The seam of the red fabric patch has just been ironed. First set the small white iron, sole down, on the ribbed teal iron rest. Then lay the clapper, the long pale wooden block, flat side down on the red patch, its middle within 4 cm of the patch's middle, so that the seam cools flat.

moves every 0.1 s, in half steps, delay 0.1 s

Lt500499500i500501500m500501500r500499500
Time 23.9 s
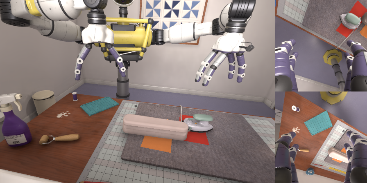C526 R452559437500600500596500530202t529383735i529616735m471616735r471384735e339491466 L614562438500600500405500470202t529617735i529383735m471383735r471617735e656496547

R491500503 L497502495500498500500t500488500i500512500m500512500r500488500
R481500507 L492504489500494500500
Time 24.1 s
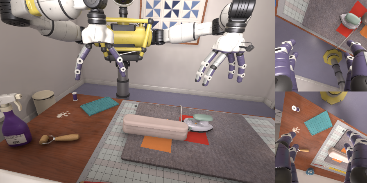C526 R452559437500600500595500530202t529383735i529616735m471616735r471384735e339491466 L614562438500600500405500470202t529616735i529384735m471384735r471616735e656497547

R460500512 L485506481500488500500t500490500i500511500m500511500r500489500
R440500519 L481508477500484500500t500494500i500511500m500511500r500489500
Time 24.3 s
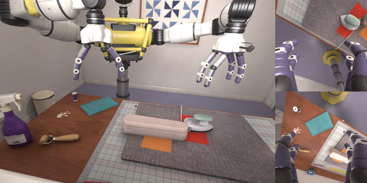C526 R449559438500600500595500530202t529383735i529616735m471616735r471384735e337491467 L613562436500600500406500467185t529605735i529395735m471395735r471605735e655497546

R423500526 L478512472500480500500t500495500i500511500m500511500r500489500
R412500529 L471514465500476500500t500494500i500511500m500511500r500489500
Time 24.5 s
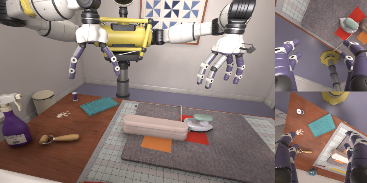C526 R442559440500600499595500530202t529383735i529616735m471616735r471384735e331492469 L611563434500600500408500460175t529601735i529401735m471401735r471599735e653497543

R406500530 L468518458500470498500t500493500i500511500m500511500r500489500
R406500530 L466518456498468498500t500492500i500511500m500511500r500489500
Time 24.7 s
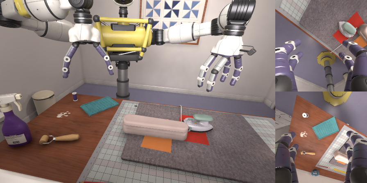C526 R432559443501600499595500530202t529383735i529616735m471616735r471384735e321493473 L607565429499600501413500451164t529598735i529408735m471408735r471592735e650497539

R404498531 L465518454498464500500t500492500i500511500m500511500r500489500
R406498532e423510553 L465516454498464500500t500492500i500511500m500511500r500489500
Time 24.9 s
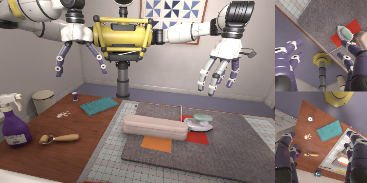C526 R422559447501600499595499530202t529383735i529616735m471616735r471384735e311495479 L604567425500600501420500439151t529592735i529415735m471415735r471585735e646497534

R404500531 L463518452498464500500t500491500i500511500m500511500r500489500
R404502531 L461520451498464500500t500491500i500511500m500511500r500488500
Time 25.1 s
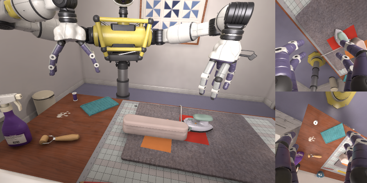C526 R411559450501600498595499530202t529383735i529616735m471616735r471384735e302497485 L600569419500600501430500428140t529587735i529422735m471422735r471578735e642497530

R408500532 L463518454498466500500t500491500i500511500m500511500r500488500
R408498532 L465518454498466498500t500491500i500512500m500512500r500488500
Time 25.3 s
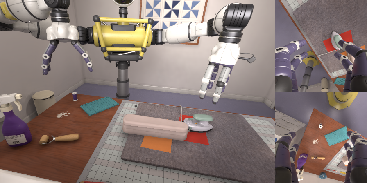C526 R401559454502600499595499530202t529383735i529616735m471616735r471384735e293499492 L596571414499600501441501419127t529581735i529428735m471428735r471571735e637498525

R404500531 L465518452498464498500t500490500i500512500m500512500r500488500
R404500529 L463518454498464500500t500490500i500511500m500511500r500490500e453500464
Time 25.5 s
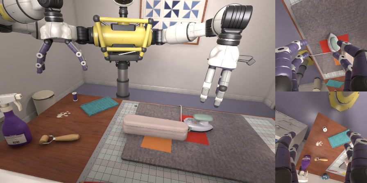C526 R391559457501600499595499530202t529383735i529616735m471616735r471384735e285502499 L592573409500600501453501412114t529575735i529436735m471436735r471564735e632499520

R406500530e444518572 L465518454496468499500t500490500i500505500m500505500r500495500
R406498532 L468516458496472497500t500489500i500504500m500504500r500497500
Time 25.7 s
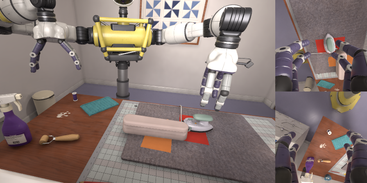C526 R380559461502600499595499530202t529383735i529616735m471616735r471384735e278506508 L588575404499600501467501406101t529568735i529442735m471442735r471558735e626499516

R412500531 L473514465498476498500t500488500r500498500
R421502526 L476512470498480500500t500494499i500512498m500512498r500488498
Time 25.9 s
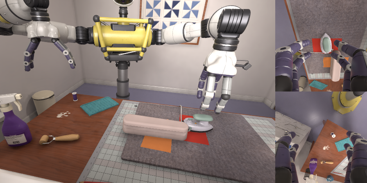C526 R370559464502600499595499530202t529383735i529616735m471616735r471384735e271508517 L584577399500600501477501403092t529561735i529444735m471444735r471557735e620499512

R438500520 L484510475496486499500t500496500i500501500m500501500r500499500
R459498514 L489506482496490497500
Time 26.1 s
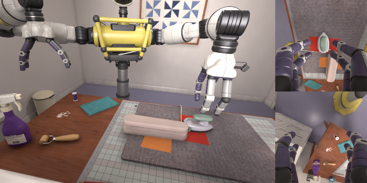C526 R363559467502600499595499530202t529383735i529616735m471616735r471384735e266512525 L582578397499600501483501401085t529557735i529447734m471446734r471554734e616500509

R477498506 L492506487498494500500
hold
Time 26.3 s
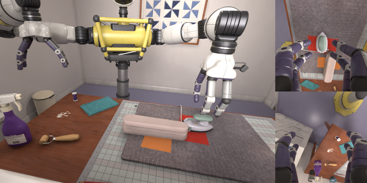C526 R358559469501600499595499530202t529383735i529616735m471616735r471384735e264514530 L581579394500600500488500401084t529556735i529446735m471446735r471554735e614501507

R500500498
hold
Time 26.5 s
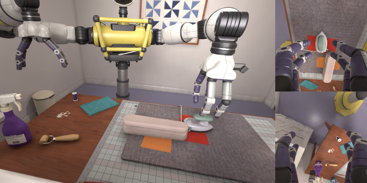C526 R358559469501600500595499530202t529383735i529616735m471616735r471384735e264514530 L580579394500600501488501401084t529555735i529445735m471445735r471555735e613501507

Lt500498500i500502500m500502500r500499500
L498506500t500494500i500505500m500505500r500495500
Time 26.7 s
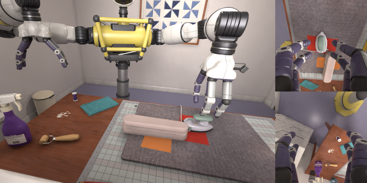C526 R358559469500600500595500530202t529383735i529616735m471616735r471384735e264514529 L581579394500600500488500401084t529555735i529445735m471445735r471555735e613501507

L500516500i500505500m500505500
L500534500500502500500t500494500i500505500m500505500r500495500
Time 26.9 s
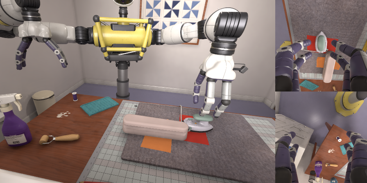C526 R358559469500600500596500530202t529383735i529616735m471616735r471384735e264514529 L580580394500600500488500401078t529552735i529448735m471448735r471553735e613501507

L500550500t500494500i500506500m500506500r500495500
L500554500500502500500r500495500
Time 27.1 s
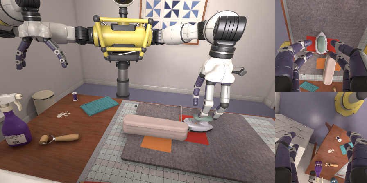C526 R358559469500600500596500530202t529383735i529616735m471616735r471384735e264514529 L580584394500600500487500401072t529548735i529451735m471451735r471550735e614503507

L500546500t500496499i500506499m500506499r500494499
L500536502t500499500i500501500m500502500r500497500
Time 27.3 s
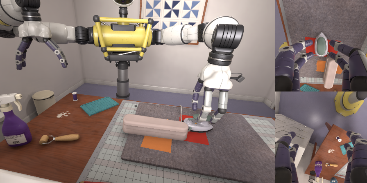C526 R358559468500600500596500530202t529383735i529616735m471616735r471384735e264514529 L580590394500600501486501401065t529545735i529454735m471454735r471547735e614506507

L500526502r500499500
L500516500t500501500i500499500m500499500
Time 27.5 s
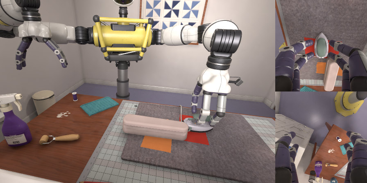C526 R358559468500600500596500530202t529383735i529616735m471616735r471384735e264514529 L580594394500600500486500401063t529544735i529456735m471456735r471545734e615508507

hold
hold
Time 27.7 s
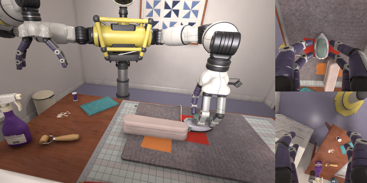C526 R358559468500600500596500530202t529383735i529616735m471616735r471384735e264514529 L580595394500600500486500401064t529545735i529455735m471456735r471545735e615509507

hold
Lt500499500i500501500m500501500r500499500
Lt500488500i500512500m500512500r500488500
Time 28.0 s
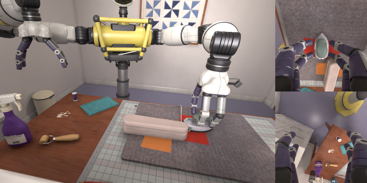C526 R358559468500600500596500530202t529383735i529616735m471616735r471384735e264514529 L580595394500600500486500401064t529545735i529455734m471455734r471545735e615509507

hold
Lt500488500i500512500m500512500r500488500
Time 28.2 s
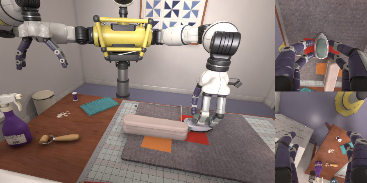C526 R358559468500600500596500530202t529383735i529616735m471616735r471384735e264514529 L580595394500600500486500401052t529538735i529461735m471461735r471539735e615509507

Lt500489500i500512500m500511500r500489500
Lt500496499i500506499m500506499r500494499
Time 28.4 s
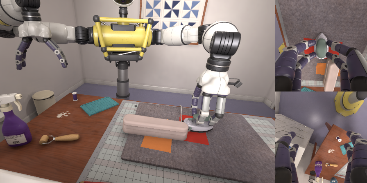C526 R358559468500600500596500530202t529383735i529616735m471616735r471384735e264514529 L580595394500600500486500401038t529531735i529468735m471468735r471532735e615509507

Lt500492497i500511496m500511496r500488496
Lt500488494i500519492m500517493r500482492
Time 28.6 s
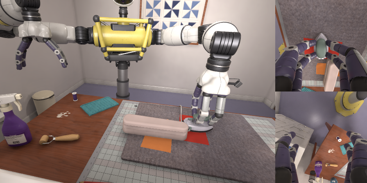C526 R358559468500600500596500530202t529383735i529616735m471616735r471384735e264514529 L580595394500600500486500401034t529529735i529470735m471471734r471529735e615509507

Lt500487495i500520492m500518493r500481492
Lt500492497i500512496m500510496r500488496
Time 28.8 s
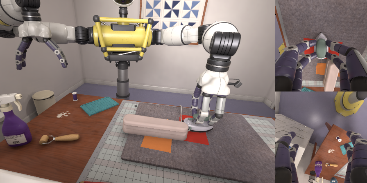C526 R358559468500600500596500530202t529383735i529616735m471616735r471384735e264514529 L580596394500600500486500401032t529528734i529471734m471473734r471528734e615509507

hold
hold
Lr500489496
hold
L500496500
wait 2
L500494500
L500482500
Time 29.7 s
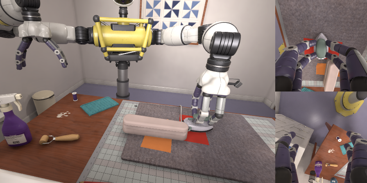C526 R358559468500600500596500530202t529383735i529616735m471616735r471384735e264514529 L580595394500600500486500401032t529528734i529471734m471472733r471528734e615509507

L500464500
L498436500i500514495m500512496r500488495
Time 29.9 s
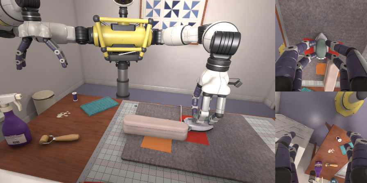C526 R358559468500600500596500530202t529383735i529616735m471616735r471384735e264514529 L580594394500600500486500401032t529528734i529471734m471472733r471528734e615508507

L496414501t500490497i500516495m500514496r500485495
L480404513500502500500t500488496i500518494m500516495r500483494
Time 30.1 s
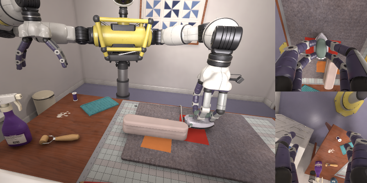C526 R358559468500600500596500530202t529383735i529616735m471616735r471384735e264514529 L580589394500600500486500401031t529528734i529471734m471472733r471528734e615506507

L459414526500506500500i500519493m500517494r500482494
L435444540500518500500
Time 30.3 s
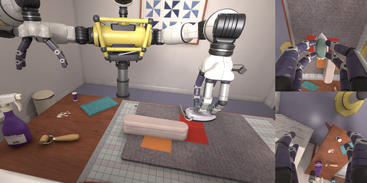C526 R358559468500600500596500530202t529383735i529616735m471616735r471384735e264514529 L579578395500600500486500401031t529528734i529471734m471473733r471528734e614501508

L415472549502530500500e504472511
L404492556504542501500
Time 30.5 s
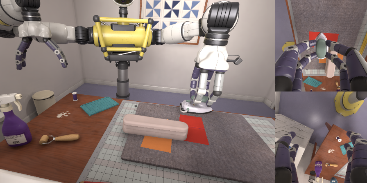C526 R358559468500600500596500530202t529383735i529616735m471616735r471384735e264514529 L572571399500600499480499402031t529528734i529471734m471473733r471528734e615497509

L404498558504550501500
L404502558504554503500
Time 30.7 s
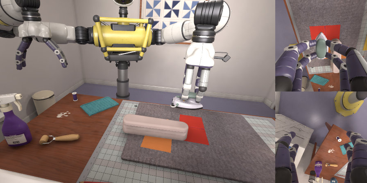C526 R358559468500600500596500530202t529383735i529616735m471616735r471384735e264514529 L562571405501600499465499406031t529528734i529471734m471473733r471528734e616494510

L406502558504554503500
L406502558503554505500
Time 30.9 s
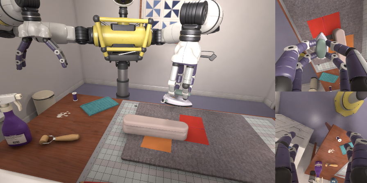C526 R358559468500600500596500530202t529383735i529616735m471616735r471384735e264514529 L552571411502600498447500415031t529528734i529471734m471473733r471528734e616494510

L404502558505556505500
L406502558506556503500
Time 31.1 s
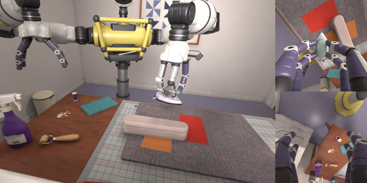C526 R358559468500600500596500530202t529383735i529616735m471616735r471384735e264514529 L542571418501600498431500428031t529528734i529471734m471473733r471528734e615494510

L404502558504554503500
L404502558504554503500e472500485
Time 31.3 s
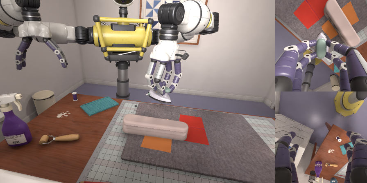C526 R358559468500600500596500530202t529383735i529616735m471616735r471384735e264514529 L532572424501600499417500444031t529528734i529471734m471473733r471528734e613494509

L408502556504554503500e466500482
L406502556504554503500e464502482
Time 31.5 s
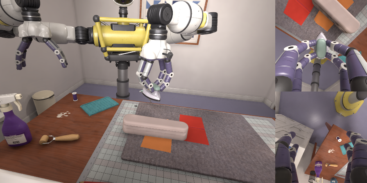C526 R358559469500600500596500530202t529383735i529616735m471616735r471384735e264514529 L521572430501600499407501463031t529528734i529471734m471473733r471528734e610494507

L404502558504554503500
L406502558504554503500
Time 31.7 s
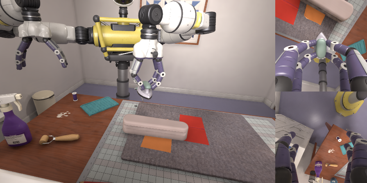C526 R358559468500600500596500530202t529383735i529616735m471616735r471384735e264514529 L511573436501600499401501483031t529528734i529471734m471473733r471528734e606494506

L406502556504554503500
L404504554502554502500
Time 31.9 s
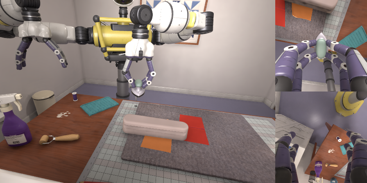C526 R358559468500600500596500530202t529383735i529616735m471616735r471384735e264514529 L501573443501600499400501504031t529528734i529471734m471473733r471528734e601494503

L403508551502552500500
L402514541502552500500
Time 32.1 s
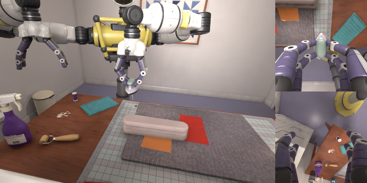C526 R358559468500600500596500530202t529383735i529616735m471616735r471384735e264514529 L490574449501600499403501525031t529528734i529471734m471473733r471528734e596495501

L398522530504552503500
L398532514504550503500e421522475
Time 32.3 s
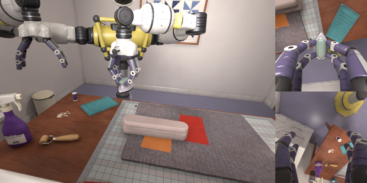C526 R358559468500600500596500530202t529383735i529616735m471616735r471384735e264514529 L480575453501600499410502544031t529528734i529471734m471473733r471528734e588496498

L403540497502544502500
L416546479500532502500
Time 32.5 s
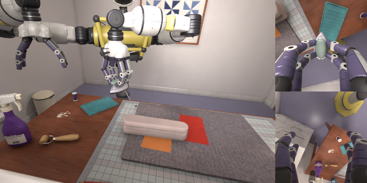C526 R358559468500600500596500530202t529383735i529616735m471616735r471384735e264514529 L468579455501600500421501561031t529528734i529471734m471473733r471528734e578499495

L428550468498520502500
L450540468497508504500
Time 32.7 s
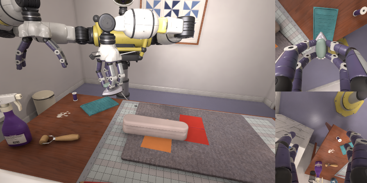C526 R358559469500600500596500530202t529383735i529616735m471616735r471384735e264513529 L459584454501600501430500571031t529528734i529472734m471473733r471528734e568502493

L469524477
L488508486
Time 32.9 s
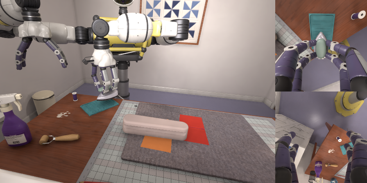C526 R357559468500600500596500530202t529383735i529616735m471616735r471384735e264514529 L452589450502600502433500574031t529528734i529472734m471473733r471528734e561505492

hold
L502498498
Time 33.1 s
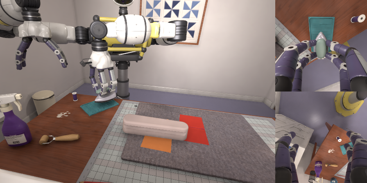C526 R358559468500600500596500530202t529383735i529616735m471616735r471384735e264514529 L451591449501600501433500574031t529528734i529472734m471473733r471528734e560507491

hold
hold
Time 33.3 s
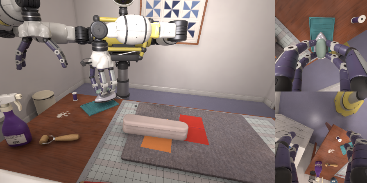C526 R358559468500600500596500530202t529383735i529616735m471616735r471384735e264514529 L451591449500600500433500574031t529528734i529472734m471473733r471528734e560506491

hold
L500498500
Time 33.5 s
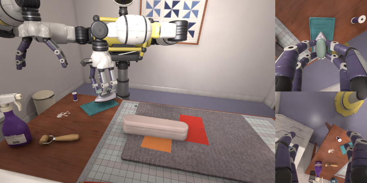C526 R358559468500600500596500530202t529383735i529616735m471616735r471384735e264514529 L451591448500600500433500574031t529528734i529472734m471473733r471528734e561506491

hold
hold
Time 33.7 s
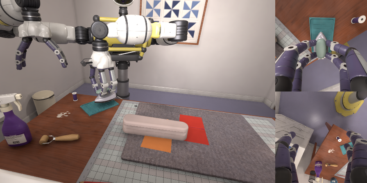C526 R358559468500600500596500530202t529383735i529616735m471616735r471384735e264514529 L451591448500600500433500574031t529528734i529472734m471473733r471528734e561507491

L500498500
hold
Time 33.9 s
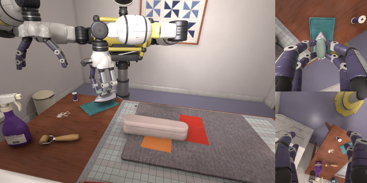C526 R358559468500600500596500530202t529383735i529616735m471616735r471384735e264514529 L451591448500600500433500574031t529528734i529472734m471473733r471528734e561507491

hold
hold
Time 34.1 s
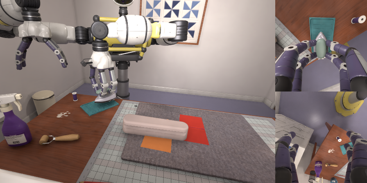C526 R358559468500600500596500530202t529383735i529616735m471616735r471384735e264514529 L451591448500600500433500574031t529528734i529472734m471473733r471528734e561507491

hold
hold
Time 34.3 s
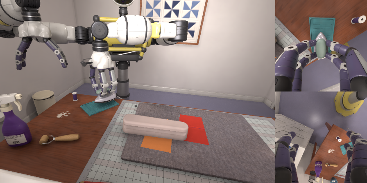C526 R358559468500600500596500530202t529383735i529616735m471616735r471384735e264514529 L451591448500600500433500574031t529528734i529472734m471473733r471528734e561507491

hold
hold
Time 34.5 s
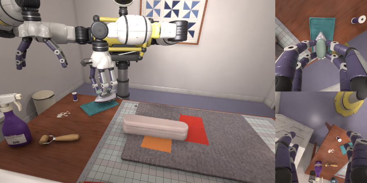C526 R358559468500600500596500530202t529383735i529616735m471616735r471384735e264514529 L451591448500600500433500574031t529528734i529472734m471473733r471528734e561507491

hold
hold
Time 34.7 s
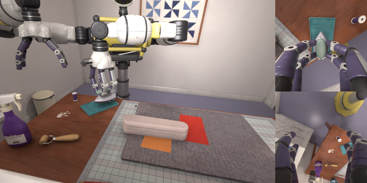C526 R358559468500600500596500530202t529383735i529616735m471616735r471384735e264514529 L451591448500600500433500574031t529528734i529472734m471473733r471528734e561507491

hold
hold
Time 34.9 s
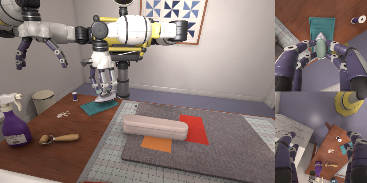C526 R358559468500600500596500530202t529383735i529616735m471616735r471384735e264514529 L451591448500600500433500574031t529528734i529472734m471473733r471528734e561507491

hold
hold
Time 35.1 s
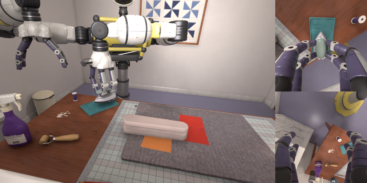C526 R358559468500600500596500530202t529383735i529616735m471616735r471384735e264514529 L451591448500600500433500574031t529528734i529472734m471473733r471528734e561507491

L491504493
L480510485
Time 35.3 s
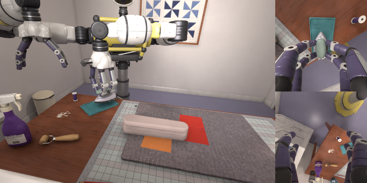C526 R358559468500600500596500530202t529383735i529616735m471616735r471384735e264514529 L451591448500600500433500574031t529528734i529472734m471473733r471528734e561507491

L473514479
L471514479
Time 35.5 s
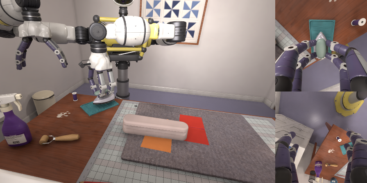C526 R358559468500600500596500530202t529383735i529616735m471616735r471384735e264514529 L448593446500600500433500574031t529528734i529472734m471473733r471528734e558508491

L477512482
L482512487498500500500
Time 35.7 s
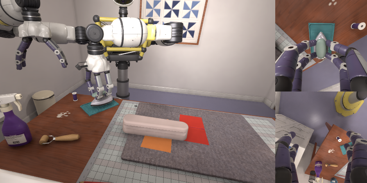C526 R358559468500600500596500530202t529383735i529616735m471616735r471384735e264514529 L445595444500600501433499574031t529528734i529472734m471473733r471528734e554509491

L489510492
L493510495
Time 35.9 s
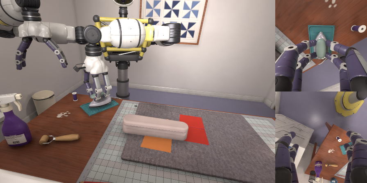C526 R358559468500600500596500530202t529383735i529616735m471616735r471384735e264514529 L443596443501600501433500574031t529528734i529472734m471473733r471528734e551510491

hold
hold
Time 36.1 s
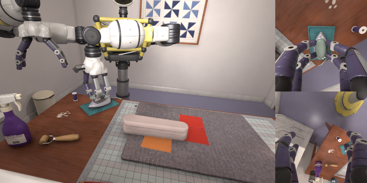C526 R358559468500600500596500530202t529383735i529616735m471616735r471384735e264514529 L443598442500600501433500574031t529528734i529472734m471473733r471528734e550511491

hold
hold
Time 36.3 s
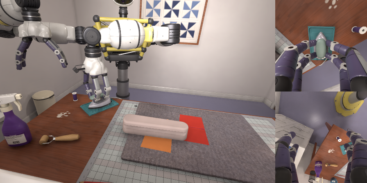C526 R358559468500600500596500530202t529383735i529616735m471616735r471384735e264514529 L443597442500600500433500574031t529528734i529472734m471473733r471528734e550511491

hold
hold
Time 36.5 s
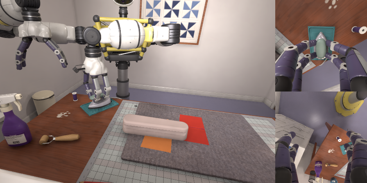C526 R358559468500600500596500530202t529383735i529616735m471616735r471384735e264514529 L443597442500600500433500574031t529528734i529472734m471473733r471528734e550511491

hold
L500500500
hold
L500500500
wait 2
L500502500t500494498i500510497m500508498r500491497
L500500500t499500500i500501500m500501500r500499500
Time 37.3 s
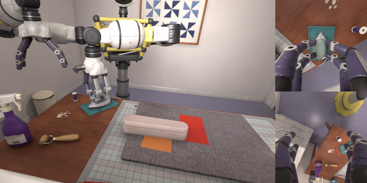C526 R358559469500600500596500530202t529383735i529616735m471616735r471384735e264514529 L443597442500600500433500574032t529529734i529471734m471472734r471528734e550511491

Lt500502500i500498500m500498500r500502500
L500496500t500504500i500496500m500496500r500504500
L500482500t500511500i500489500m500489500r500511500
L500464500t500523500i500476500m500475500r500524500
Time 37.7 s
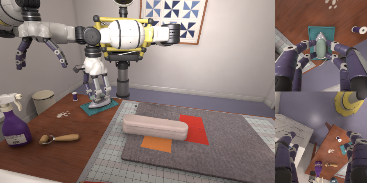C526 R358559468500600500596500530202t529383735i529616735m471616735r471384735e264514529 L443597442500600500433500574036t529531734i529469734m471470734r471530734e550511491

L507440493t500531501i500468501m500467501r500532501
L521426485500496500500t500526500i500473500m500472500r500528500
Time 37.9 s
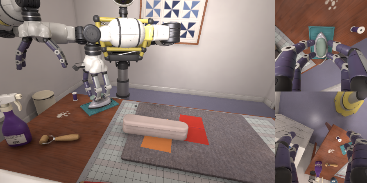C526 R358559468500600500596500530202t529383735i529616735m471616735r471384735e264514529 L443594442500600500433500574057t529542734i529459734m471460734r471540734e550509491

L548438467500484500500m500484500
L571458451502468500500t500505500i500494500
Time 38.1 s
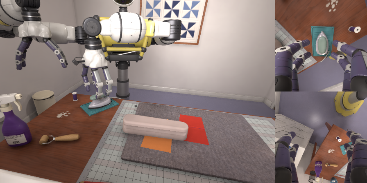C526 R358559468500600500596500530202t529383735i529616735m471616735r471384735e264514529 L445586441500600500432500573099t529563735i529438735m471439735r471561735e551505491

L585480439502450500500r500502500
L585494439502436500500
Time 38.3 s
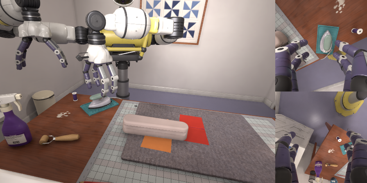C526 R358559469500600500596500530202t529383735i529616735m471616735r471384735e264514529 L452580435500600499424500565109t529567734i529433734m471433734r471567734e556502492

L584500441500428498500
L587500439500424498500
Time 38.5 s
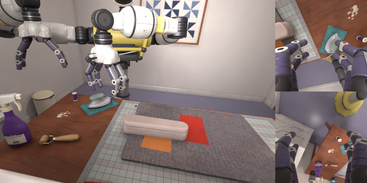C526 R358559468500600500595500530202t529383735i529616735m471616735r471384735e264514529 L461580429499600500411499545110t529568735i529432735m471433734r471568734e561502492

L585500439498424498500
R500500500 L585502439498426498500
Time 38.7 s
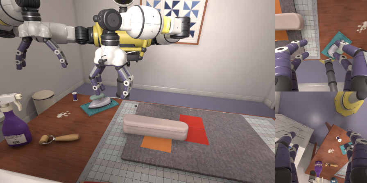C526 R358559469500600500596500530202t529383735i529616735m471616735r471384735e264514529 L471579422499600501401499516110t529568735i529432735m471433734r471568734e565502492

L582500440498426500500
L585500439498424498500
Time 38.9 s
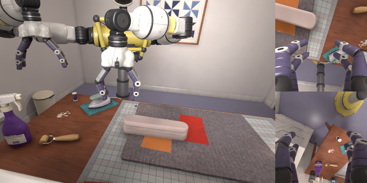C526 R358559469500600500596500530202t529383735i529616735m471616735r471384735e264514529 L480580415500600501401500487110t529568735i529432735m471433734r471568734e568502493

L587500439498426498500
L585500439498426498500
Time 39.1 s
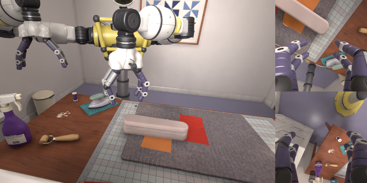C526 R358559469500600500596500530202t529383735i529616735m471616735r471384735e264514529 L489580409499600501409500458110t529568735i529432735m471433734r471568734e571502493

L585500437496424497500
L585502439496426497500
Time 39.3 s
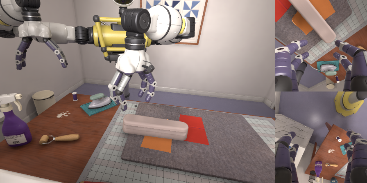C526 R358559469500600500596500530202t529383735i529616735m471616735r471384735e264514529 L499579402499600502425500434110t529568735i529432735m471433734r471568734e572502493

L582502440496430497500
L576500445498438498500
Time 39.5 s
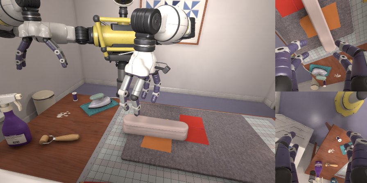C526 R358559469500600500596500530202t529383735i529616735m471616735r471384735e264514529 L508580395499600501447501415110t529568735i529432735m471433734r471568734e572503493

L555500460496458497500
L535500473497476495500
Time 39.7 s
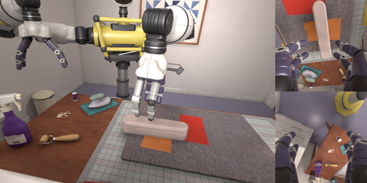C526 R358559469500600500596500530202t529383735i529616735m471616735r471384735e264514529 L517580389498600502471501404110t529568735i529432735m471433734r471568734e570504493

L516500486497490495500
L503498494
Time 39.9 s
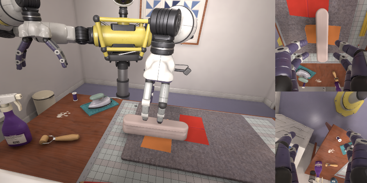C526 R358559469500600500596500530202t529383735i529616735m471616735r471384735e264514529 L521580386499600502481501402110t529568735i529432735m471433734r471568734e569505492

hold
hold
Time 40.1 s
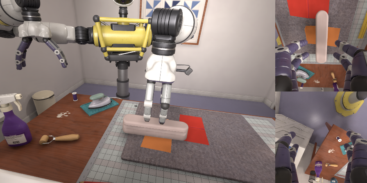C526 R357559468500600500596500530202t529383735i529616735m471616735r471384735e264514529 L522580385499600501482501402110t529568735i529432735m471433734r471568734e568505492

L500514500t500495500i500505500m500505500r500495500
L500530500
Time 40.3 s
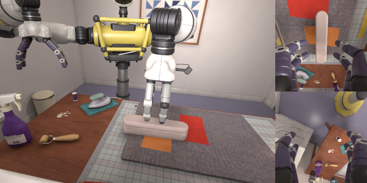C526 R358559469500600500596500530202t529383735i529616735m471616735r471384735e264514529 L522579385500600501482501402110t529568735i529432735m471433734r471568734e569504492

L498554500t500495500i500505500m500505500r500495500
L496566499t500495500i500505500m500505500r500495500e512524500
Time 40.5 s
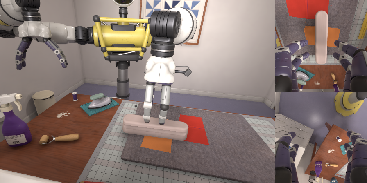C526 R358559469500600500596500530202t529383735i529616735m471616735r471384735e264514529 L522583385500600501482501402103t529564735i529436735m471436734r471565734e569506492

L498570502t500499500i500502500m500502500r500498500
L500556500t500494499i500509499m500509499r500491499
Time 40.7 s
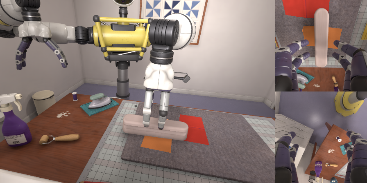C526 R358559469500600500596500530202t529383735i529616735m471616735r471384735e264514529 L521590385500600501482501402098t529562735i529438735m471438734r471562734e570509492

L500540502t500497500i500504500m500504500r500496500
L498526500t500491499i500512499m500511499r500488499
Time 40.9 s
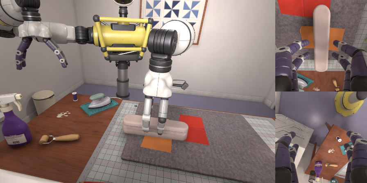C526 R358559469500600500596500530202t529383735i529616735m471616735r471384735e264513529 L521596385500600501482501402094t529560734i529440735m471441734r471560734e571512492

L500512500t500501501i500498501m500497501r500502501
Lt500503500i500496500
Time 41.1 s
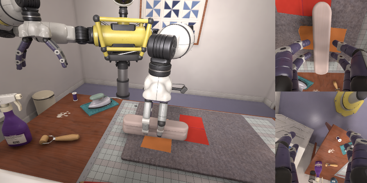C526 R358559469500600500596500530202t529383735i529616735m471616735r471384735e264513529 L521599385500600501482501402088t529557734i529444734m471444734r471556734e571513491

hold
hold
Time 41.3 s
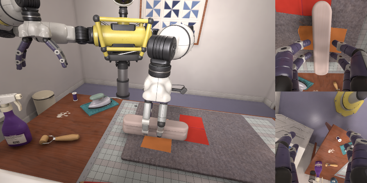C526 R358559469500600500596500530202t529383735i529616735m471616735r471384735e264513529 L521600385500600500482501402088t529557735i529444735m471443735r471556735e572513492

L500500498t500494500i500507500m500506500r500493500
Lt500488500i500512500m500512500r500488500
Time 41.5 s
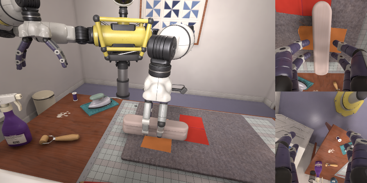C526 R358559469500600500596500530202t529383735i529616735m471616735r471384735e264513529 L521600385500600500482500402092t529559734i529441734m471442735r471558735e572513492

Lt500488500i500512500m500512500r500488500
Lt500488500i500512500m500512500r500487500
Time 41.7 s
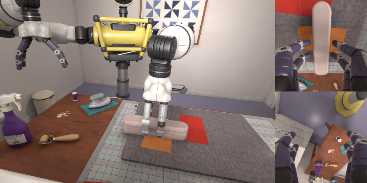C526 R358559469500600500596500530202t529383735i529616735m471616735r471384735e264513529 L521600385500600500482500402080t529553734i529447735m471447735r471552735e571513491

Lt500488500i500512500m500513500r500487500
Lt500499500i500501500m500502499r500498499
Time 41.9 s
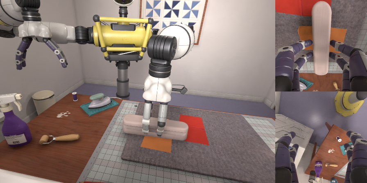C526 R358559469500600500596500530202t529383735i529616735m471616735r471384735e264513529 L521600385500600500482500402066t529545734i529454735m471454735r471545735e571513491

Lt500498498i500506498m500507497r500493497
Lt500492497i500514495m500515495r500485495
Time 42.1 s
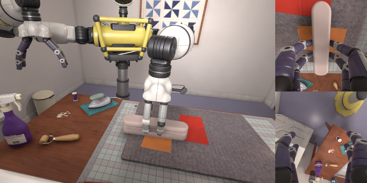C526 R358559469500600500596500530202t529383735i529616735m471616735r471384735e264513529 L521600385500600500482500402058t529542735i529458735m471457735r471542736e571514491

Lt500488496i500520494m500521494r500479494
Li500517495m500519495
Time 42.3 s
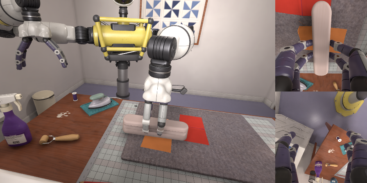C526 R358559468500600500596500530202t529383735i529616735m471616735r471384735e264513529 L521601385500600500482500402057t529541733i529459734m471458734r471542734e572514491

hold
hold
hold
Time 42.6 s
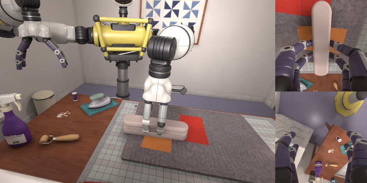C526 R358559468500600500596500530202t529383735i529616735m471616735r471384735e264513529 L521601385500600500482500402055t529540733i529460733m471459734r471541734e572514491

hold
L498492502
L498490502
L500492500
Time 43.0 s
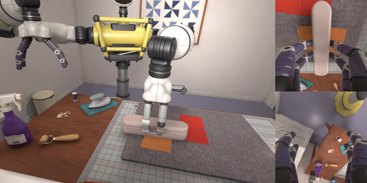C526 R358559468500600500596500530202t529383735i529616735m471616735r471384735e264513529 L521601385500600500482500402055t529540733i529460733m471459734r471541734e572514491

hold
hold
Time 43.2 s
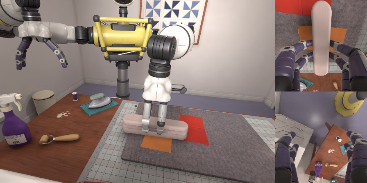C526 R358559469500600500596500530202t529383735i529616735m471616735r471384735e264513529 L521600385500600500482500402055t529540733i529460733m471459734r471541734e572513492

L500482500
L504468503
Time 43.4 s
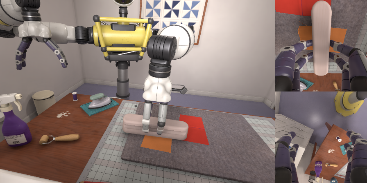C526 R358559468500600500596500530202t529383735i529616735m471616735r471384735e264513529 L521600385500600500482500402055t529540733i529460733m471459734r471541734e571513491

L523452506
L551444508
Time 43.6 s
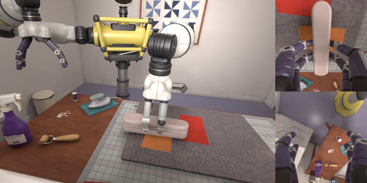C526 R358559468500600500596500530202t529383735i529616735m471616735r471384735e264513529 L521597385500600500482500402055t529540733i529460733m471459734r471541734e572512492

L583458513500502502500
L602478518
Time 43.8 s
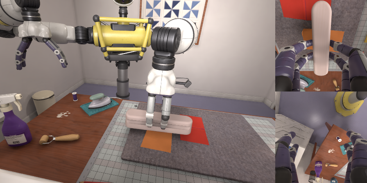C526 R357559468500600500596500530202t529383735i529616735m471616735r471384735e264513529 L526592386501600500482500402055t529540733i529460733m471459734r471541734e576509493

L610492520502504502500
L611496518502506502500
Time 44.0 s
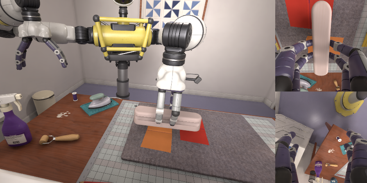C526 R357559468500600500596500530202t529383735i529616735m471616735r471384735e264513530 L534590387501600499481499402055t529540733i529460733m471459734r471541734e587507496

L608500519
L606506519504504501500
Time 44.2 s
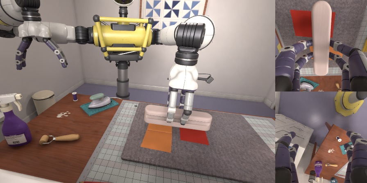C526 R358559468500600500596500530202t529383735i529616735m471616735r471384735e264514530 L549589390500600499478499402055t529540733i529460733m471459734r471541734e597507499

L589524516
L561540512
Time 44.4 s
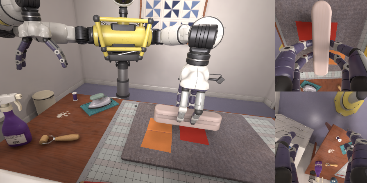C526 R358559469500600500596500530202t529383735i529616735m471616735r471384735e264514530 L561590392500600499477499403055t529540733i529460733m471459734r471541734e605507502

L529540507
L508526501
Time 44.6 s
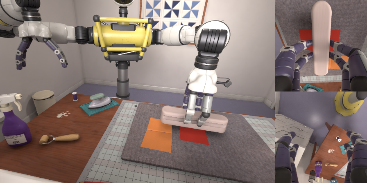C526 R358559468500600500596500530202t529383735i529616735m471616735r471384735e264513530 L568595393499600500476500403055t529540733i529460733m471459734r471541734e610510504

L500514500
L498510500
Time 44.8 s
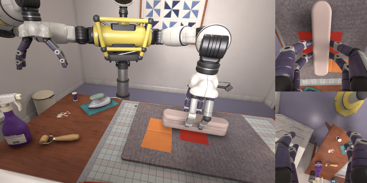C526 R358559468500600500596500530202t529383735i529616735m471616735r471384735e264513529 L569599393499600500476500403055t529540733i529460733m471459734r471541734e610512504

L500504500
hold
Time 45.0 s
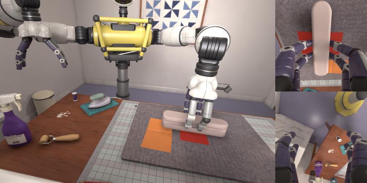C526 R358559468500600500596500530202t529383735i529616735m471616735r471384735e264513529 L569601393500600501476500403055t529540733i529460733m471459734r471541734e610512503

hold
hold
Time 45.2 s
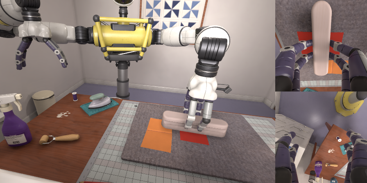C526 R358559468500600500596500530202t529383735i529616735m471616735r471384735e264513529 L569601393500600500476500403055t529540733i529460733m471459734r471541734e610513504

hold
L500496500
L500500500
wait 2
L500500500t500495499i500508498m500510498r500490498
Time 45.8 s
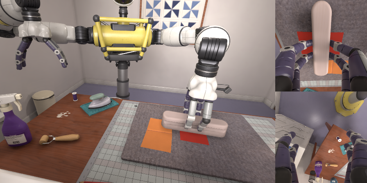C526 R358559469500600500596500530202t529383735i529616735m471616735r471384735e264513529 L569601393500600500476500403055t529541733i529460733m471458734r471541734e610513504

L500496500t500499500i500501500m500501500r500499500
L500494500t500502500i500498500m500498500r500502500
L500490500t500504500i500496500m500496500r500504500
L500480500t500511500i500489500m500489500r500511500
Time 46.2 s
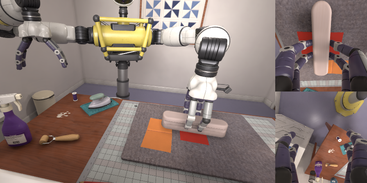C526 R358559468500600500596500530202t529383735i529616735m471616735r471384735e264513529 L569601393500600500476500403059t529542733i529458734m471456734r471543734e610513504

L500466500t500526501i500474500m500475500r500525500
L500450502t500524501i500474500m500474500r500526500
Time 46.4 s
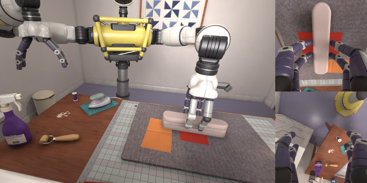C526 R358559469500600500596500530202t529383735i529616735m471616735r471384735e264513529 L569598393500600500476500403073t529549734i529451734m471450734r471549734e610512504

L499436504t500514500i500484500m500485500r500515500e493462503
L498422512t500502500i500496500m500497500r500504500
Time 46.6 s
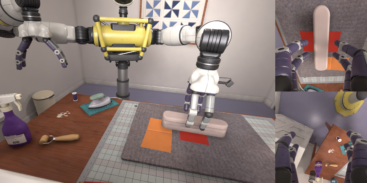C526 R358559469500600500596500530202t529383735i529616735m471616735r471384735e264513529 L569592393500600500476500403110t529568735i529432734m471431735r471568735e610509504

L496416524r500499500
L499424534m500502500
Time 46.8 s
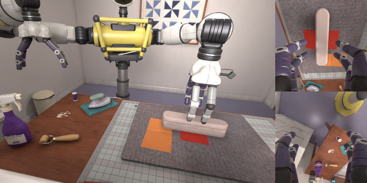C526 R357559469500600500596500530202t529383735i529616735m471616735r471384735e264514529 L569583395500600500477500403112t529568734i529431734m471431735r471569735e610504505

L498438540r500499500
L497458534502500500500i500501500
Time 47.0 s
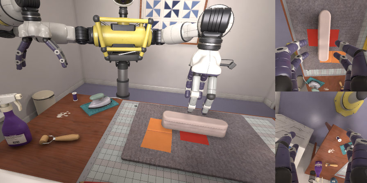C526 R358559469500600500596500530202t529383735i529616735m471616735r471384735e264514529 L569575399500600499477499403111t529568734i529431734m471432735r471569735e613499508

L499474522
L500490512
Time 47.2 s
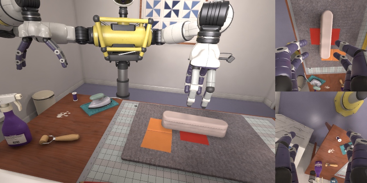C526 R358559469500600500596500530202t529383735i529616735m471616735r471384735e264514529 L569570402500600498477498403110t529568734i529432734m471432734r471568735e616496510

hold
L500502500
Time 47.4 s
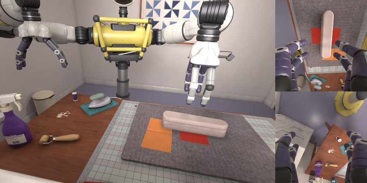C526 R357559469500600500596500530202t529383735i529616735m471616735r471384735e264514529 L569570403500600499476499403110t529568734i529432734m471432734r471568735e617496511

hold
hold
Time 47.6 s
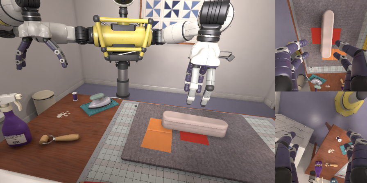C526 R358559469500600500596500530202t529383735i529616735m471616735r471384735e264514529 L569570403500600500477500403110t529568734i529432734m471432734r471568735e617496511

L500500500
hold
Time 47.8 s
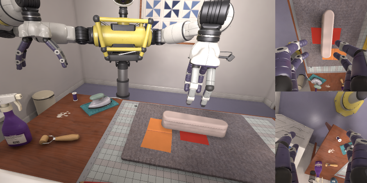C526 R358559469500600500596500530202t529383735i529616735m471616735r471384735e264514529 L568570403500600500477500403110t529568734i529432734m471432734r471568735e617496511

hold
hold
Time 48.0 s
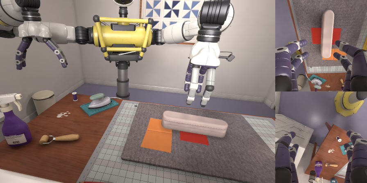C526 R358559469500600500596500530202t529383735i529616735m471616735r471384735e264514529 L568570403500600500477500403110t529568734i529432734m471432734r471568735e617496510

hold
hold
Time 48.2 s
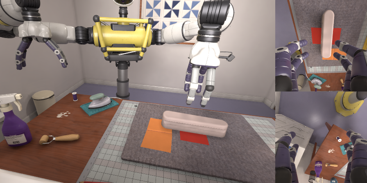C526 R358559469500600500596500530202t529383735i529616735m471616735r471384735e264514529 L568570403500600500477500403110t529568734i529432734m471432734r471568735e617496510

hold
hold
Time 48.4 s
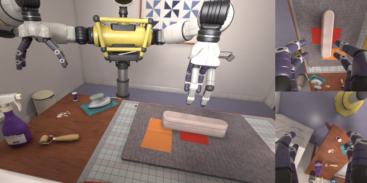C526 R358559469500600500596500530202t529383735i529616735m471616735r471384735e264514529 L568570403500600500477500403110t529568734i529432734m471432734r471568735e617496510

done
